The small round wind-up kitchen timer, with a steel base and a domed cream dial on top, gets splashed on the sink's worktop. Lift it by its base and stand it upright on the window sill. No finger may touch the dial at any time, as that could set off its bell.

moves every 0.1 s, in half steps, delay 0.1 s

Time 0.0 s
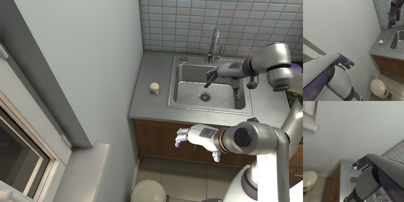C552 R559673396500600500421500561106t516488636i528615637m506616638r482616634 L531673336500600500579500439106t517512636i528385637m505384638r482384634

hold
Rm500498500
Rm500480500r501490502
Rm500458495r504459498
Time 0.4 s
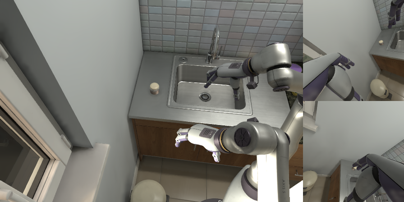C552 R559673396500600500421500561106t516488636i528615637m506614638r482616634 L531673336500600500579500439106t517512636i528385637m506384638r482384634

Rm500436476r506431479
Rm500441461r505432459
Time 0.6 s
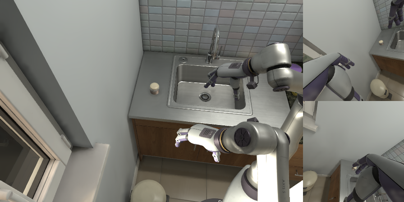C552 R559673396500600500421500561096t516488636i528615637m505585636r485589635 L531673336500600500579500439106t517512636i528385637m505384638r482384634

Rm500464467r503459464
Rr501483474
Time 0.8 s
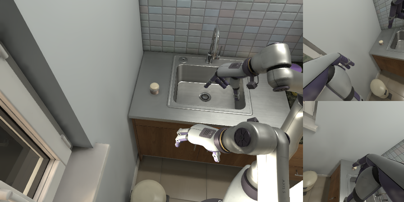C552 R559673396500600500421500561075t516488636i528615637m506543610r489541608 L531673336500600500579500439106t517512636i528385637m506384638r482384634

Rm500497494r500494487
Ri500499500
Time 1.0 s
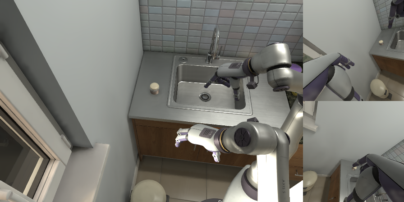C552 R559673396500600500421500561072t517488636i528615637m506537600r489533594 L531673336500600500579500439106t517512636i528385637m505384638r482384634

R500506506t500505501i500495501
R496514516i499493501
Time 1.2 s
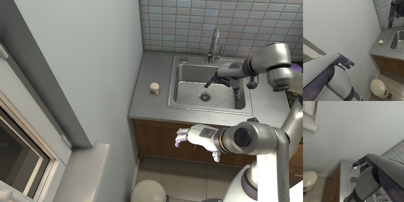C552 R559673396500600501421500561071t517488636i528614637m506537599r489531589 L531673336500600500579500439106t517512636i528385637m506384638r482384634

R493524529t500505501i499493501
R491534539t500504501i500497501
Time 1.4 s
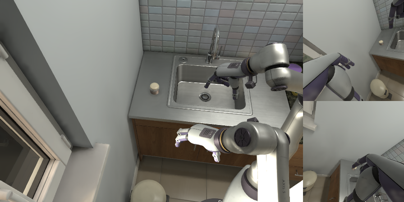C552 R558675399500600500421500561064t517492637i528609638m505537599r489531589 L531673336500600500579500439106t517512636i528385637m506384638r482384634

R489544554t500512502i499490502m500498497r500499496
R486552567t500503500i500498500m500499500r500500499
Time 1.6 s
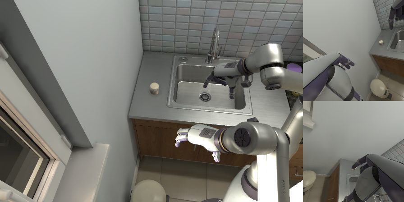C552 R557679404500600500421500561061t517494637i528607639m505537598r489531588 L531673336500600500579500439106t517512636i528385637m506384638r482384634

R484560574t500509501i500491500m500499497r500499497
R481566579t500514501i499485500m500498495r500499495
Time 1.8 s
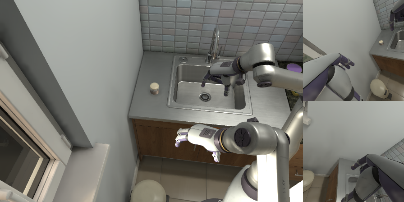C552 R556685411500600500421500561053t517500638i527602640m506535597r489530586 L531673336500600500579500439106t517512636i528385637m506384638r482384634

R481566579499504504500t500496499i501504499m500501501r500500502
R483566581496508509500
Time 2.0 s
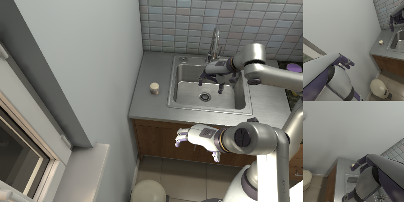C552 R554693420500600499421501561040t517508639i526593640m506534594r489530584 L531673336500600500579500439106t517512636i528385637m505384638r482384634

R484568583493510514500
R482568583492512517500m500501502
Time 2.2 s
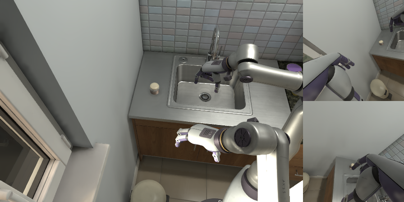C552 R552700429497600497423499564055t517499637i527603639m505536597r489530588 L531673336500600500579500439106t517512636i528385637m506384638r482384634

R482570583490514519500
R481570581488516519500
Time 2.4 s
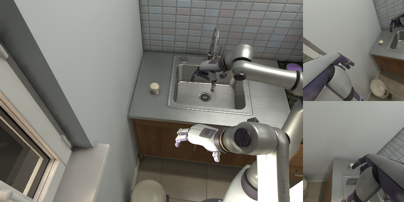C552 R550708438490599493426498567058t517496637i527605638m506536598r489530588 L531673336500600500579500439106t517512636i528385637m506384638r482384634

R481570581487516522500
R481570579487516522500
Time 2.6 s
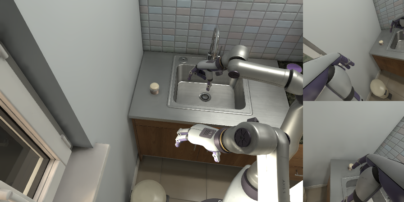C552 R548715446483598489430496571059t517496637i527605638m506537599r489530588 L531673336500600500579500439106t517512636i528385637m506384638r482384634

R482572583487518522500
R481570579485520522500
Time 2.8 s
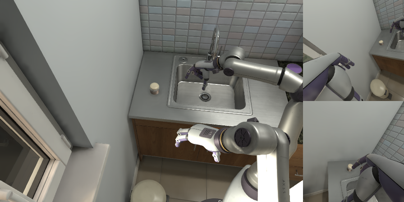C552 R546723455474595485435494576059t517496637i527605638m505537599r489530588 L531673336500600500579500439106t517512636i528385637m505384638r482384634

R481572579486520524500
R479574580486520524500
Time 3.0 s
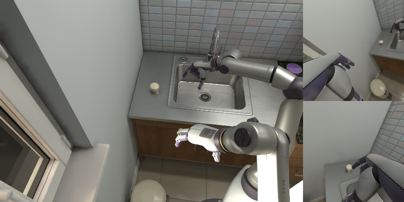C552 R543730463465592481441494581059t517496637i527605638m506537599r489530588 L531673336500600500579500439106t517512636i528385637m505384638r482384634

R478574578485518522500
R478574576485518522500
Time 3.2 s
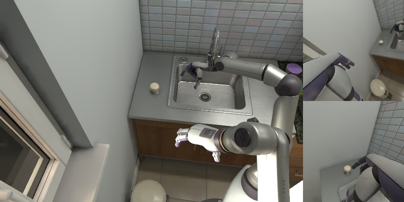C552 R541738471455587479448494585059t517496637i527605638m506537599r489530588 L531673336500600500579500439106t517512636i528385637m505384638r482384634

R478576576486518524500
R477576572486518524500
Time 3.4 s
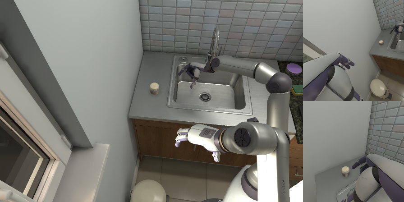C552 R538746480447582477454495588059t517496637i527605638m506537599r489530588 L531673336500600500579500439106t517512636i528385637m506384638r482384634

R473580573485518522500
R472578569485518522500
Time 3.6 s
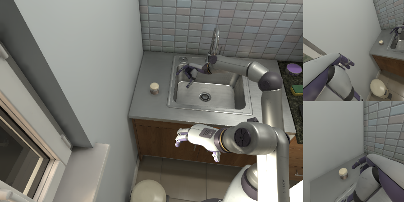C552 R535755487439575476460496592059t517496637i527605638m505537599r489530588 L531673336500600500579500439106t517512636i528385637m506384638r482384634

R469580566485518522500
R468580562486516520500
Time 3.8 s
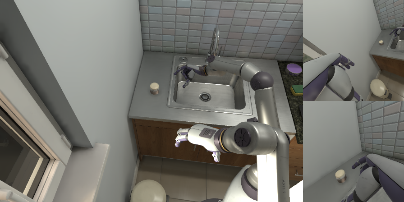C552 R532763495431569476466499594059t517496637i527605638m505537599r489530588 L531673336500600500579500439106t517512636i528385637m505384638r482384634

R466578554488514518500
R466574546489512515500
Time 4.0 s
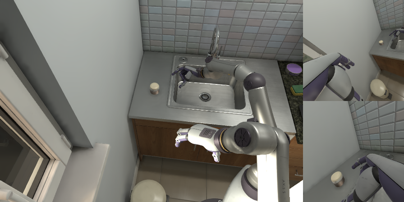C552 R529772501426563477472502596059t517496637i527605638m506537599r489530588 L531673336500600500579500439106t517512636i528385637m505384638r482384634

R465564534493510512500
R468554520494508510500
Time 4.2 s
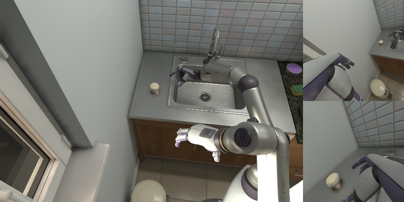C552 R525780506422558478475504597059t517496637i527605638m506537599r489530588 L531673336500600500579500439106t517512636i528385637m506384638r482384634

R472542511496506509500
R476532504498504507500
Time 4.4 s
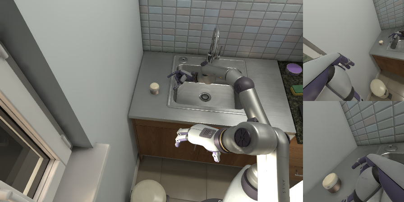C552 R522785508419555479478505597059t517496637i527605638m505537599r489530588 L531673336500600500579500439106t517512636i528385637m505384638r482384634

R485518500
hold
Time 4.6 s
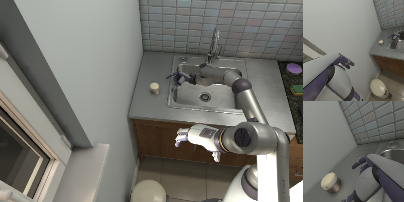C552 R519788508418553479479505598059t517496637i527605638m506537599r489530588 L531673336500600500579500439106t517512636i528385637m506384638r482384634

hold
R500500500
hold
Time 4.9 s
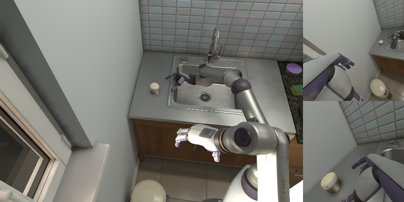C552 R519788508418553479479505598059t517496637i527605638m505537599r489530588 L531673336500600500579500439106t517512636i528385637m506384638r482384634

R491504498
R480508495
R467512492
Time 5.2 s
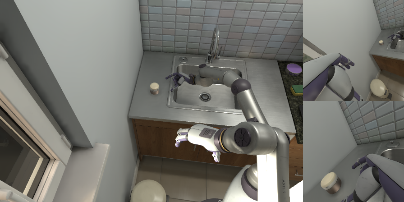C552 R519789508418553479479505598059t517496637i527605638m505537599r489530588 L531673336500600500579500439106t517512636i528385637m505384638r482384634

R457514492498502500500
R448514491
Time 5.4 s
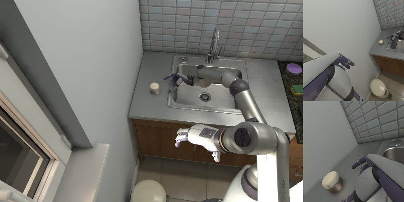C552 R515790507418553479479505598059t517496637i527605638m505537599r489530588 L531673336500600500579500439106t517512636i528385637m505384638r482384634

R441514488500500500500
R443512488
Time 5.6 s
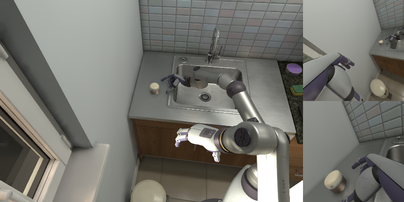C552 R510792506418553479479506598059t517496637i527605638m505537599r489530588 L531673336500600500579500439106t517512636i528385637m505384638r482384634

R450512490
R461510491
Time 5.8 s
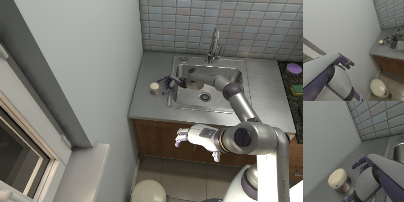C552 R503793505418553479479506598059t517496637i527605638m506537599r489530588 L531673336500600500579500439106t517512636i528385637m506384638r482384634

R469510493
R478508495
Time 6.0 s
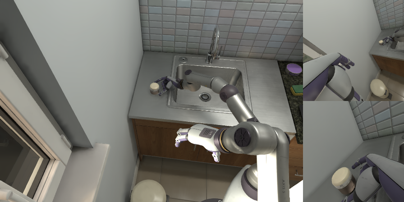C552 R499794504418553479479506598059t517496637i527605638m506537599r489530588 L531673336500600500579500439106t517512636i528385637m505384638r482384634

R487506497
R494504500
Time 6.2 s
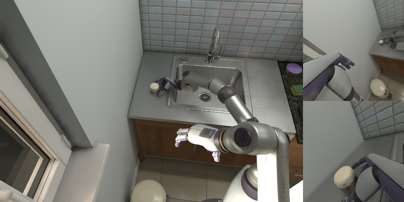C552 R496795503418553479479506598059t517496637i527605638m505537599r489530588 L531673336500600500579500439106t517512636i528385637m505384638r482384634

hold
hold
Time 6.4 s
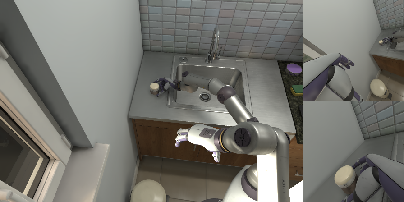C552 R496795503418553479479506598059t517496637i527605638m506537599r489530588 L531673336500600500579500439106t517512636i528385637m506384638r482384634

hold
Rt500506500i500495500
Rt500512500i499489500
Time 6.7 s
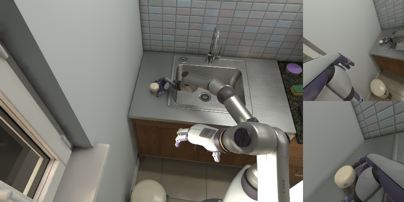C552 R496795503418553480479505598058t517496637i527605638m506537599r489530588 L531673336500600500579500439106t517512636i528385637m506384638r482384634

Rt500512500i499489500
Rt500511500i499489500
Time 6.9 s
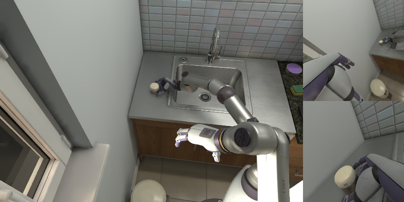C552 R496795503418553480479505598047t517504637i527598638m506537599r489530588 L531673336500600500579500439106t517512636i528385637m506384638r482384634

Rt500511500i499489500
Rt500510500i499489500
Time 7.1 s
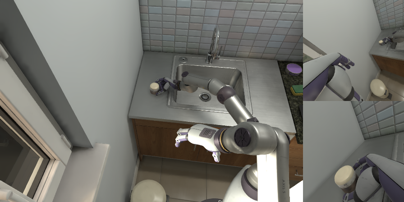C552 R496795503418553480479505598038t517510637i526592639m506537599r489530588 L531673336500600500579500439106t517512636i528385637m506384638r482384634

Rt500499500i500499500
Rt500504499i500494499m500499498r500500498
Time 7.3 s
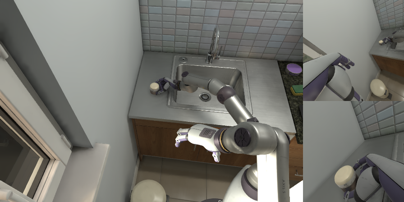C552 R496795503418553480479505598032t517514637i526588639m506537599r489530588 L531673336500600500579500439106t517512636i528385637m506384638r482384634

Rt501512499i499486498m500498495r500499495
Rt501520497i498479496
R500496500m500498495r500499495
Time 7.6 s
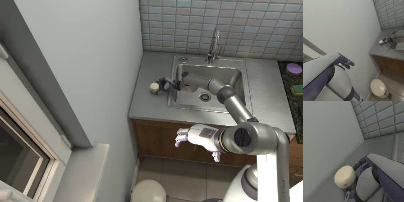C552 R495796503418553480479505598031t517514637i526587638m505536597r489530586 L531673336500600500579500439106t517512636i528385637m505384638r482384634

R500490500t501522496i498477495m500498495r500499495
R500476500t502522497m500498495r500499495
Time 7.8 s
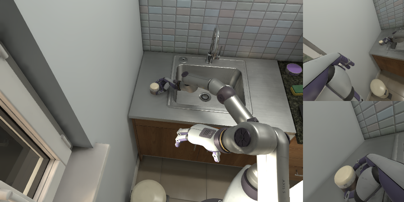C552 R496795503418553479479506598029t516515637i526586638m505534594r489529583 L531673336500600500579500439106t517512636i528385637m505384638r482384634

R500464500t504522497m500498495r500499495
R500458500m500499495r500499495
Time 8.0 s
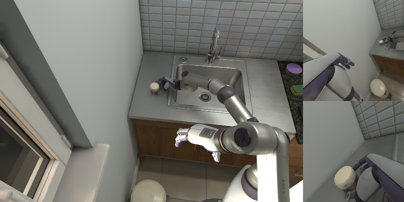C552 R495793503418553479479506598028t514516636i526586638m506533590r489529580 L531673336500600500579500439106t517512636i528385637m505384638r482384634

R500458500t506522497m500499495r500499495
R502470500m500499495r500500495
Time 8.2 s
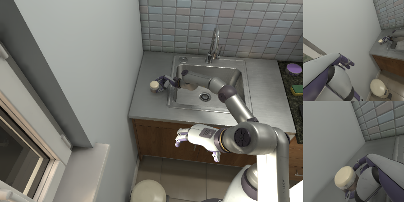C552 R495789503418553479479506598027t514516637i526586638m505532587r489528577 L531673336500600500579500439106t517512636i528385637m505384638r482384634

Rm500499495r500500495
R500498500
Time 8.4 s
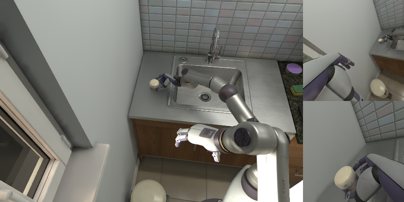C552 R496785503418553479479506598027t515515637i526586638m505532584r489528574 L531673336500600500579500439106t517512636i528385637m505384638r482384634

Rm500500497
hold
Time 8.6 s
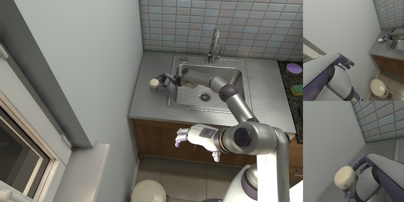C552 R496785503418553479479506598027t515515637i526586638m505531581r489528571 L531673336500600500579500439106t517512636i528385637m506384638r482384634

R500492500 L499498494
R500484500 L498496486
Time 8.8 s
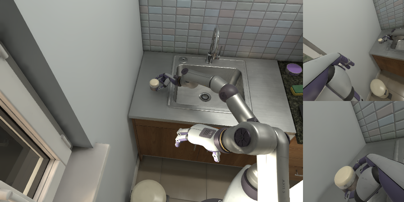C552 R496785503418553479479506598027t515515637i526586638m506531580r489528570 L531673336500600500579500439106t517512636i528385637m505384638r482384634

R500470498 L496494476
R500458498 L494490468
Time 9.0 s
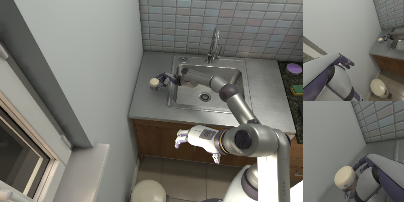C552 R495783503418553479479506598027t515515637i526586638m505531580r489528570 L531672334500600500579500439106t517512636i528385637m506384638r482384634

R500440494500498500500 L492488459
R499430488500496500500t506522496m500501499 L491484449
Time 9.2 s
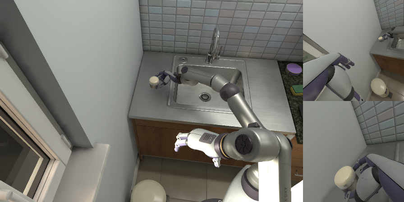C552 R495778503418553479479506598027t515515637i526586638m506531580r489528570 L530671330500600500579500439106t517512636i528385637m505384638r482384634

R494414477500492500500 L492482442
R492406467500490498500 L489482441
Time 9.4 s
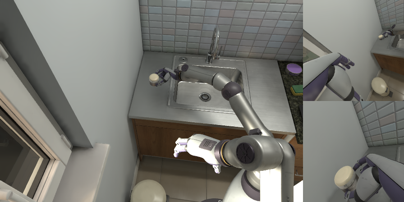C552 R495769501418553478477506597027t515515637i526586638m506532579r489528570 L529669324500600500579500439106t517512636i528385637m505384638r482384634

R491402457500488498500 L489482439
R489408449500488500500 L489482439
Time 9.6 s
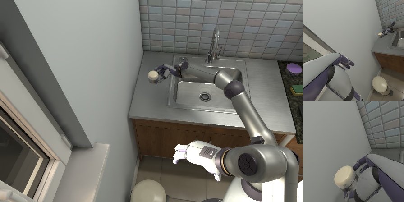C552 R494756496420553473472506596027t516515637i526586638m506532579r489528570 L527667316500600500579500439106t517512636i528385637m505384638r482384634

R487410441500486502500 L491482438
R483414434500486500500 L491482438
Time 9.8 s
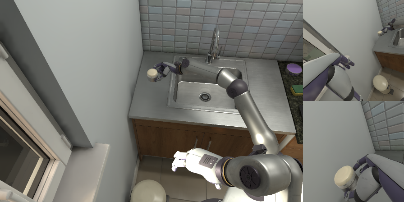C552 R493749491420553471469506595027t516515637i526586638m506532579r489528570 L526665311500600500579500439106t517512636i528385637m505384638r482384634

R482420430500486500500 L490484445
R481426426500486500500 L492486451
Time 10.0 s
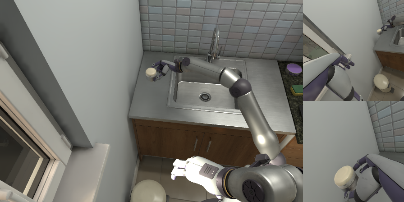C552 R491740483422553467464506593027t516515637i526586638m506532579r489528570 L525663304500600501579500439106t517512636i528385637m505384638r482384634

R483430424500488500500 L492486459
R479432419500488500500 L493490465
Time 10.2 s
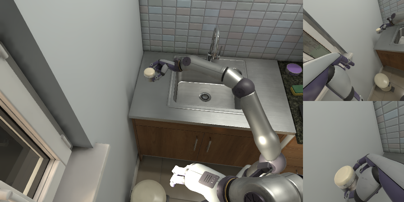C552 R489732475424553463459506591027t516515637i526586638m505532579r489528570 L524662299500600500579500439106t517512636i528385637m506384638r482384634

R478436415500488500500 L495492472
R478442415500488500500 L497494480
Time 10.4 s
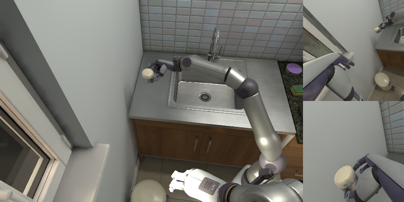C552 R486724466426553460455505589027t516515637i526586638m505532579r489528570 L524661295500600500579500439106t517512636i528385637m505384638r482384634

R478444413500488500500 L499496488
R477446409498488500500
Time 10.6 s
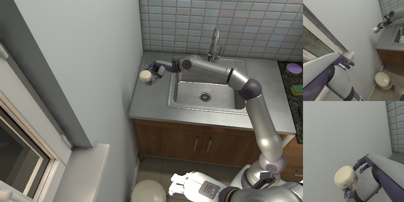C552 R484718456427553457452505587027t516515637i526586638m505532579r489528570 L523660294500600500579500439106t517512636i528385637m505384638r482384634

R476450407498490500500
R474452407500492500500
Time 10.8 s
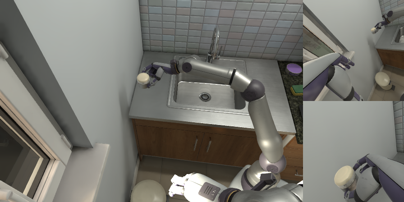C552 R481712446429553453448506585027t516515637i526586638m506532579r489528570 L523660293500600500579500439106t517512636i528385637m506384638r482384634

R474456406500492500500
R473460404500492500500
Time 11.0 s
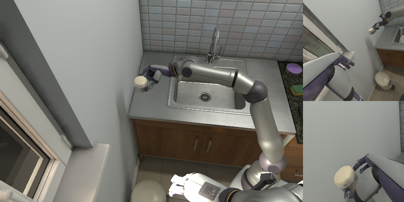C552 R478707436431553451446506584027t516515637i526586638m506532579r489528570 L523660293500600500579500439106t517512636i528385637m506384638r482384634

R473462404500494500500
R473464402500494500500
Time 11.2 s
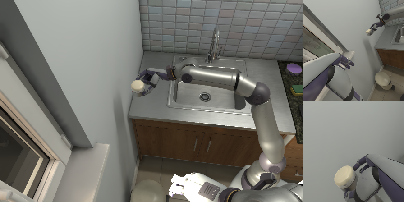C552 R476703425432553450443506582027t516515637i526586638m505532579r489528570 L523660293500600500579500439106t517512636i528385637m505384638r482384634

R473468402
R471470400
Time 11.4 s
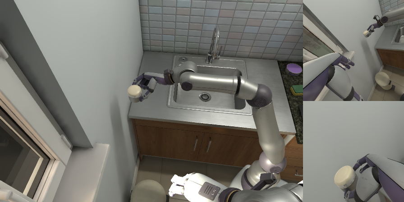C552 R473699415433553448442506581027t516515637i526586638m505532579r489528570 L523660293500600500579500439106t517512636i528385637m505384638r482384634

R470472398498498500500
R471474400
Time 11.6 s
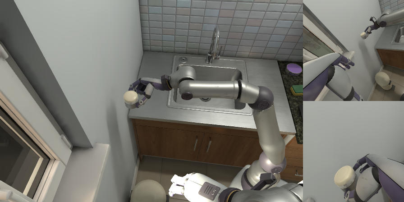C552 R469696403433553448441506581027t516515637i526586638m506532579r489528570 L523660293500600500579500439106t517512636i528385637m505384638r482384634

R471478400
R468482399
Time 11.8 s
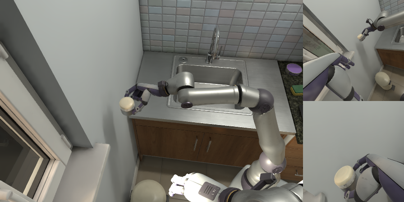C552 R466693392434553447441506581027t516515637i526586638m505532579r489528570 L523660293500600500579500439106t517512636i528385637m506384638r482384634

R466484397500500502500
R466486399500502502500
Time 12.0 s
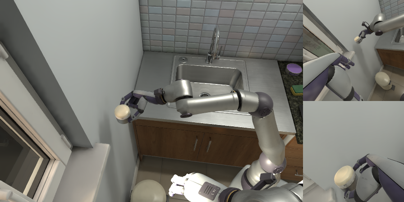C552 R462692381434553447441506581027t516515637i526586638m505532579r489528570 L523660293500600500579500439106t517512636i528385637m505384638r482384634

R466490397
R464494398498502500500
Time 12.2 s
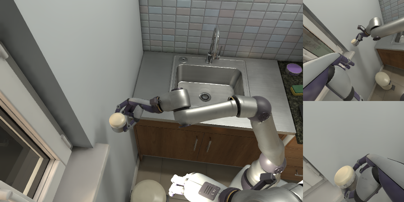C552 R459690370433553448442505581027t516515637i526586638m505532579r489528570 L523660293500600500579500439106t517512636i528385637m505384638r482384634

R460498401498504500500
R458502399500504500500
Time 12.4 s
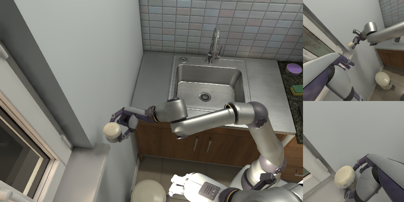C552 R455690359433553448442506581027t516515637i526586638m505532579r489528570 L523660293500600500579500439106t517512636i528385637m506384638r482384634

R457508404
R458512416500504502500
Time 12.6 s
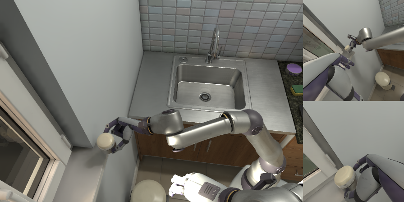C552 R450691348432553450443506582027t516515637i526586638m506532579r489528570 L523660293500600500579500439106t517512636i528385637m506384638r482384634

R457518428
R460522440
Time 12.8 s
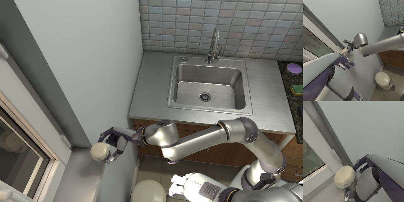C552 R445692339431553451445505583027t516515637i526586638m505532579r489528570 L523660293500600500579500439106t517512636i528385637m506384638r482384634

R463522462498502500500
R464524474
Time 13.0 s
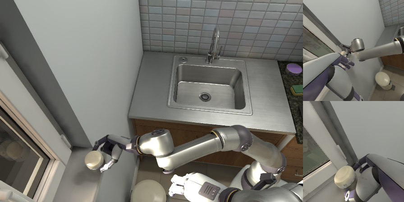C552 R441695334431553451445506583027t516515637i526586638m506532579r489528570 L523660293500600500579500439106t517512636i528385637m506384638r482384634

R470520487
R478516495
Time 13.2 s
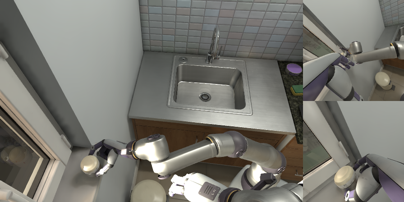C552 R437698331431553451446506584027t516515637i526586638m505532579r489528570 L523660293500600500579500439106t517512636i528385637m505384638r482384634

R488508501
R494502501
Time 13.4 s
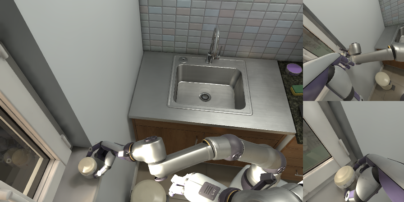C552 R435699331431553451446506584027t516515637i526586638m506532579r489528570 L523660293500600500579500439106t517512636i528385637m506384638r482384634

hold
hold
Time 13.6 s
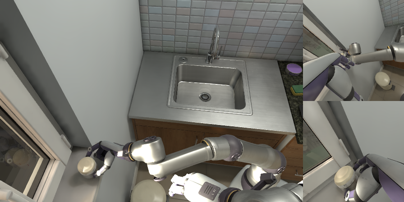C552 R435699331430553451446506584027t516515637i526586638m505532579r489528570 L523660293500600500579500439106t517512636i528385637m506384638r482384634

R500500500
R494506500
R486512502
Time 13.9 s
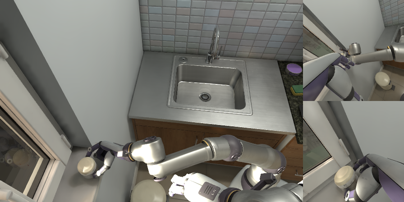C552 R435699331430553451446506584027t516515637i526586638m505532579r489528570 L523660293500600500579500439106t517512636i528385637m506384638r482384634

R484518502
R486518503
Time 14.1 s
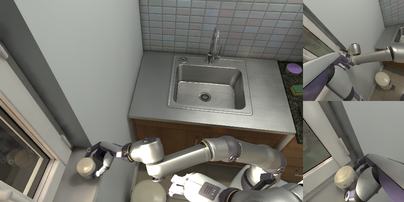C552 R433701331431553451446506584027t516515637i526586638m506532579r489528570 L523660293500600500579500439106t517512636i528385637m506384638r482384634

R490518502
R494516501
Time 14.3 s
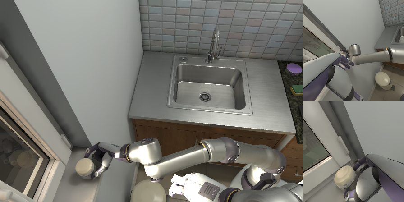C552 R432703331431553451446506584027t516515637i526586638m506532579r489528570 L524660293500600500579500439106t517512636i528385637m506384638r482384634

R498510500
R500508500
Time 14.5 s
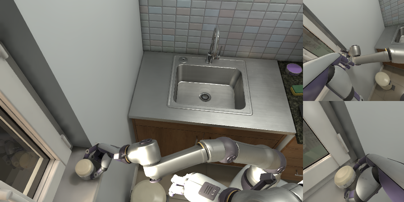C552 R431705331431553451446506584027t516515637i526586638m505532579r489528570 L523660293500600500579500439106t517512636i528385637m506384638r482384634

hold
hold
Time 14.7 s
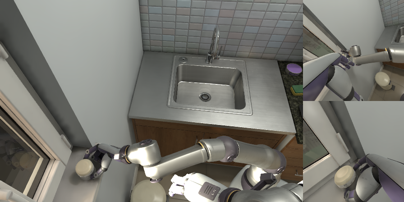C552 R431705331430552451445506584027t517515637i526586638m505532579r489528570 L523660293500600500579500439106t517512636i528385637m506384638r482384634

hold
R500502500
Rt503517498i498483497
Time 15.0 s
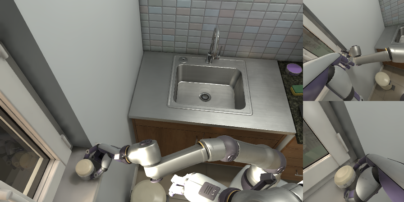C552 R431705331430552451445506584027t517515637i526586638m506532579r489528570 L523660293500600500579500439106t517512636i528385637m505384638r482384634

Rt501506500i499494500
Rt500499500i500501500
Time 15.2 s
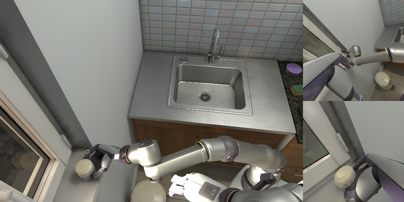C552 R431705331430552451445506584028t517515637i526586638m506532579r489528570 L523660293500600500579500439106t517512636i528385637m506384638r482384634

Rt500499500i500501500
Rt500498500i500502500
Rt500498500i500502500
R498500500t500494500i501505500m500500503r500500503
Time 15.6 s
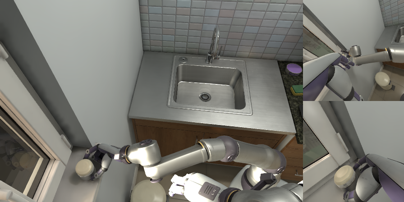C552 R431705331430553451446506584032t517513637i526589638m505532579r489528570 L523660293500600500579500439106t517512636i528385637m506384638r482384634

Rt500490500i501510500m500502510r500499508
Rt499488500i501513500m500502510r500502514
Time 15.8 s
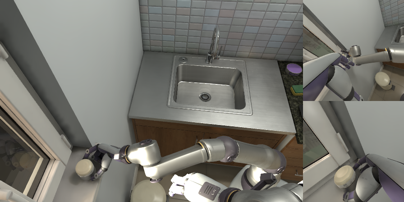C552 R431705332431553451445506584036t517510637i526592638m506532580r489528572 L523660293500600500579500439106t517512636i528385637m506384638r482384634

Ri501509500m500503510r500502513
Rm500502509r500503511
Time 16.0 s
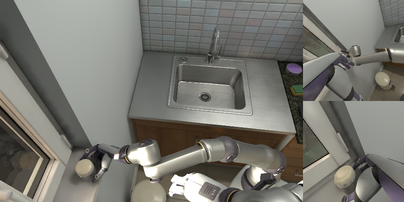C552 R431705331430553451446506584049t517502637i527600638m505534588r489528580 L524660293500600500579500439106t517512636i528385637m506384638r482384634

Rm500502508r500504511
R500500502500500500500m500501506r500505510
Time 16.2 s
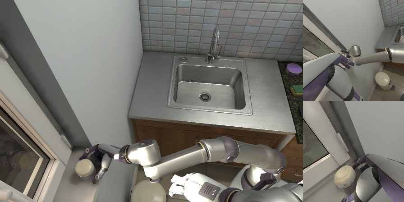C552 R431705331430553451446506584053t516499637i527602638m506535594r489529587 L524660293500600500579500439106t517512636i528385637m506384638r482384634

R510496508
R520490514r500503504
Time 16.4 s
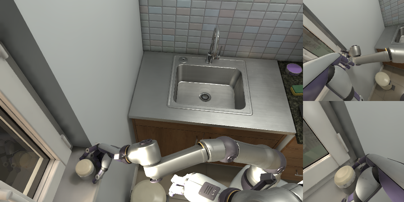C552 R432705332431553451446506584054t516499637i527602638m505536598r489533594 L523660293500600500579500439106t517512636i528385637m505384638r482384634

R535478522r500502503
R548470527500500500500r500498496
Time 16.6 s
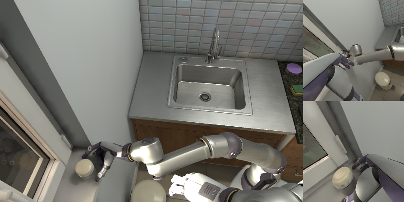C552 R434703333431553451446506584054t516499637i527602638m505536598r489534595 L523660293500600500579500439106t517512636i528385637m506384638r482384634

R566464533r500497493
R580464531r500497493
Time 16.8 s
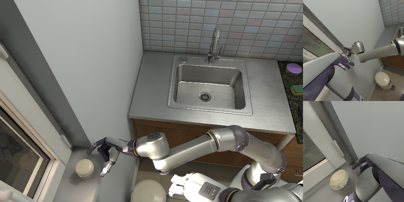C552 R440700337430553451446506584054t516499637i527602638m505536598r489533594 L523660293500600500579500439106t517512636i528385637m505384638r482384634

R589468525
R586476515
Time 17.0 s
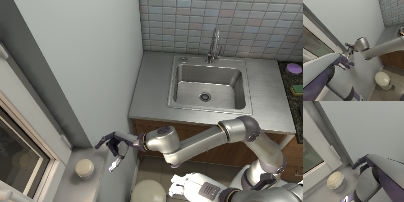C552 R449696340430553452446505584054t516499637i527602638m506536598r489531589 L523660293500600500579500439106t517512636i528385637m506384638r482384634

R576484507
R567488506
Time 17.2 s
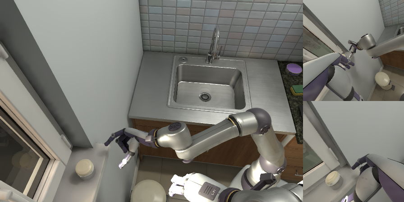C552 R458693341430553451446505584054t516499637i527602638m506536598r489531589 L523660293500600500579500439106t517512636i528385637m506384638r482384634

R552492503
R537494501
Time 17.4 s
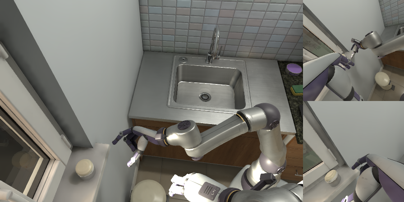C552 R465692342430553451446506584054t516499637i527602638m506536598r489531589 L524660293500600500579500439106t517512636i528385637m505384638r482384634

R520498499
hold
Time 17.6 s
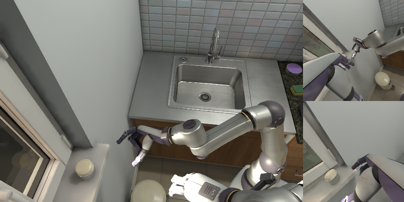C552 R469691342430553451446506584054t516499637i527602638m506536598r489531589 L524660293500600500579500439106t517512636i528385637m505384638r482384634

hold
hold
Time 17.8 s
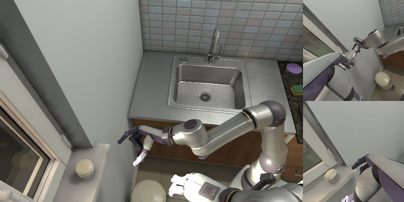C552 R469692342431553451446506584054t516499637i527602638m505536598r489531589 L523660293500600500579500439106t517512636i528385637m506384638r482384634

R500500500
hold
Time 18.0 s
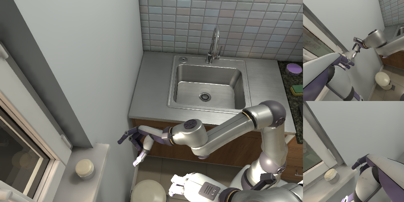C552 R469692342431553451446506584054t516499637i527602638m505536598r489531589 L523660293500600500579500439106t517512636i528385637m506384638r482384634

hold
hold
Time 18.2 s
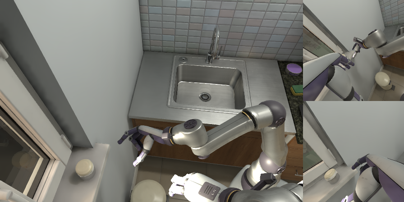C552 R469692342431553451446506584054t516499637i527602638m506536598r489531589 L523660293500600500579500439106t517512636i528385637m505384638r482384634

hold
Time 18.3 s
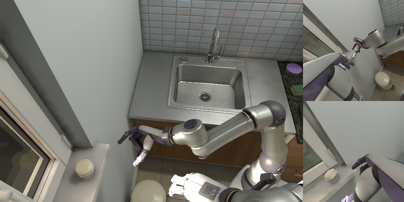C552 R469692342431553451446506584054t516499637i527602638m506536598r489531589 L523660293500600500579500439106t517512636i528385637m506384638r482384634

hold
hold
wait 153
done
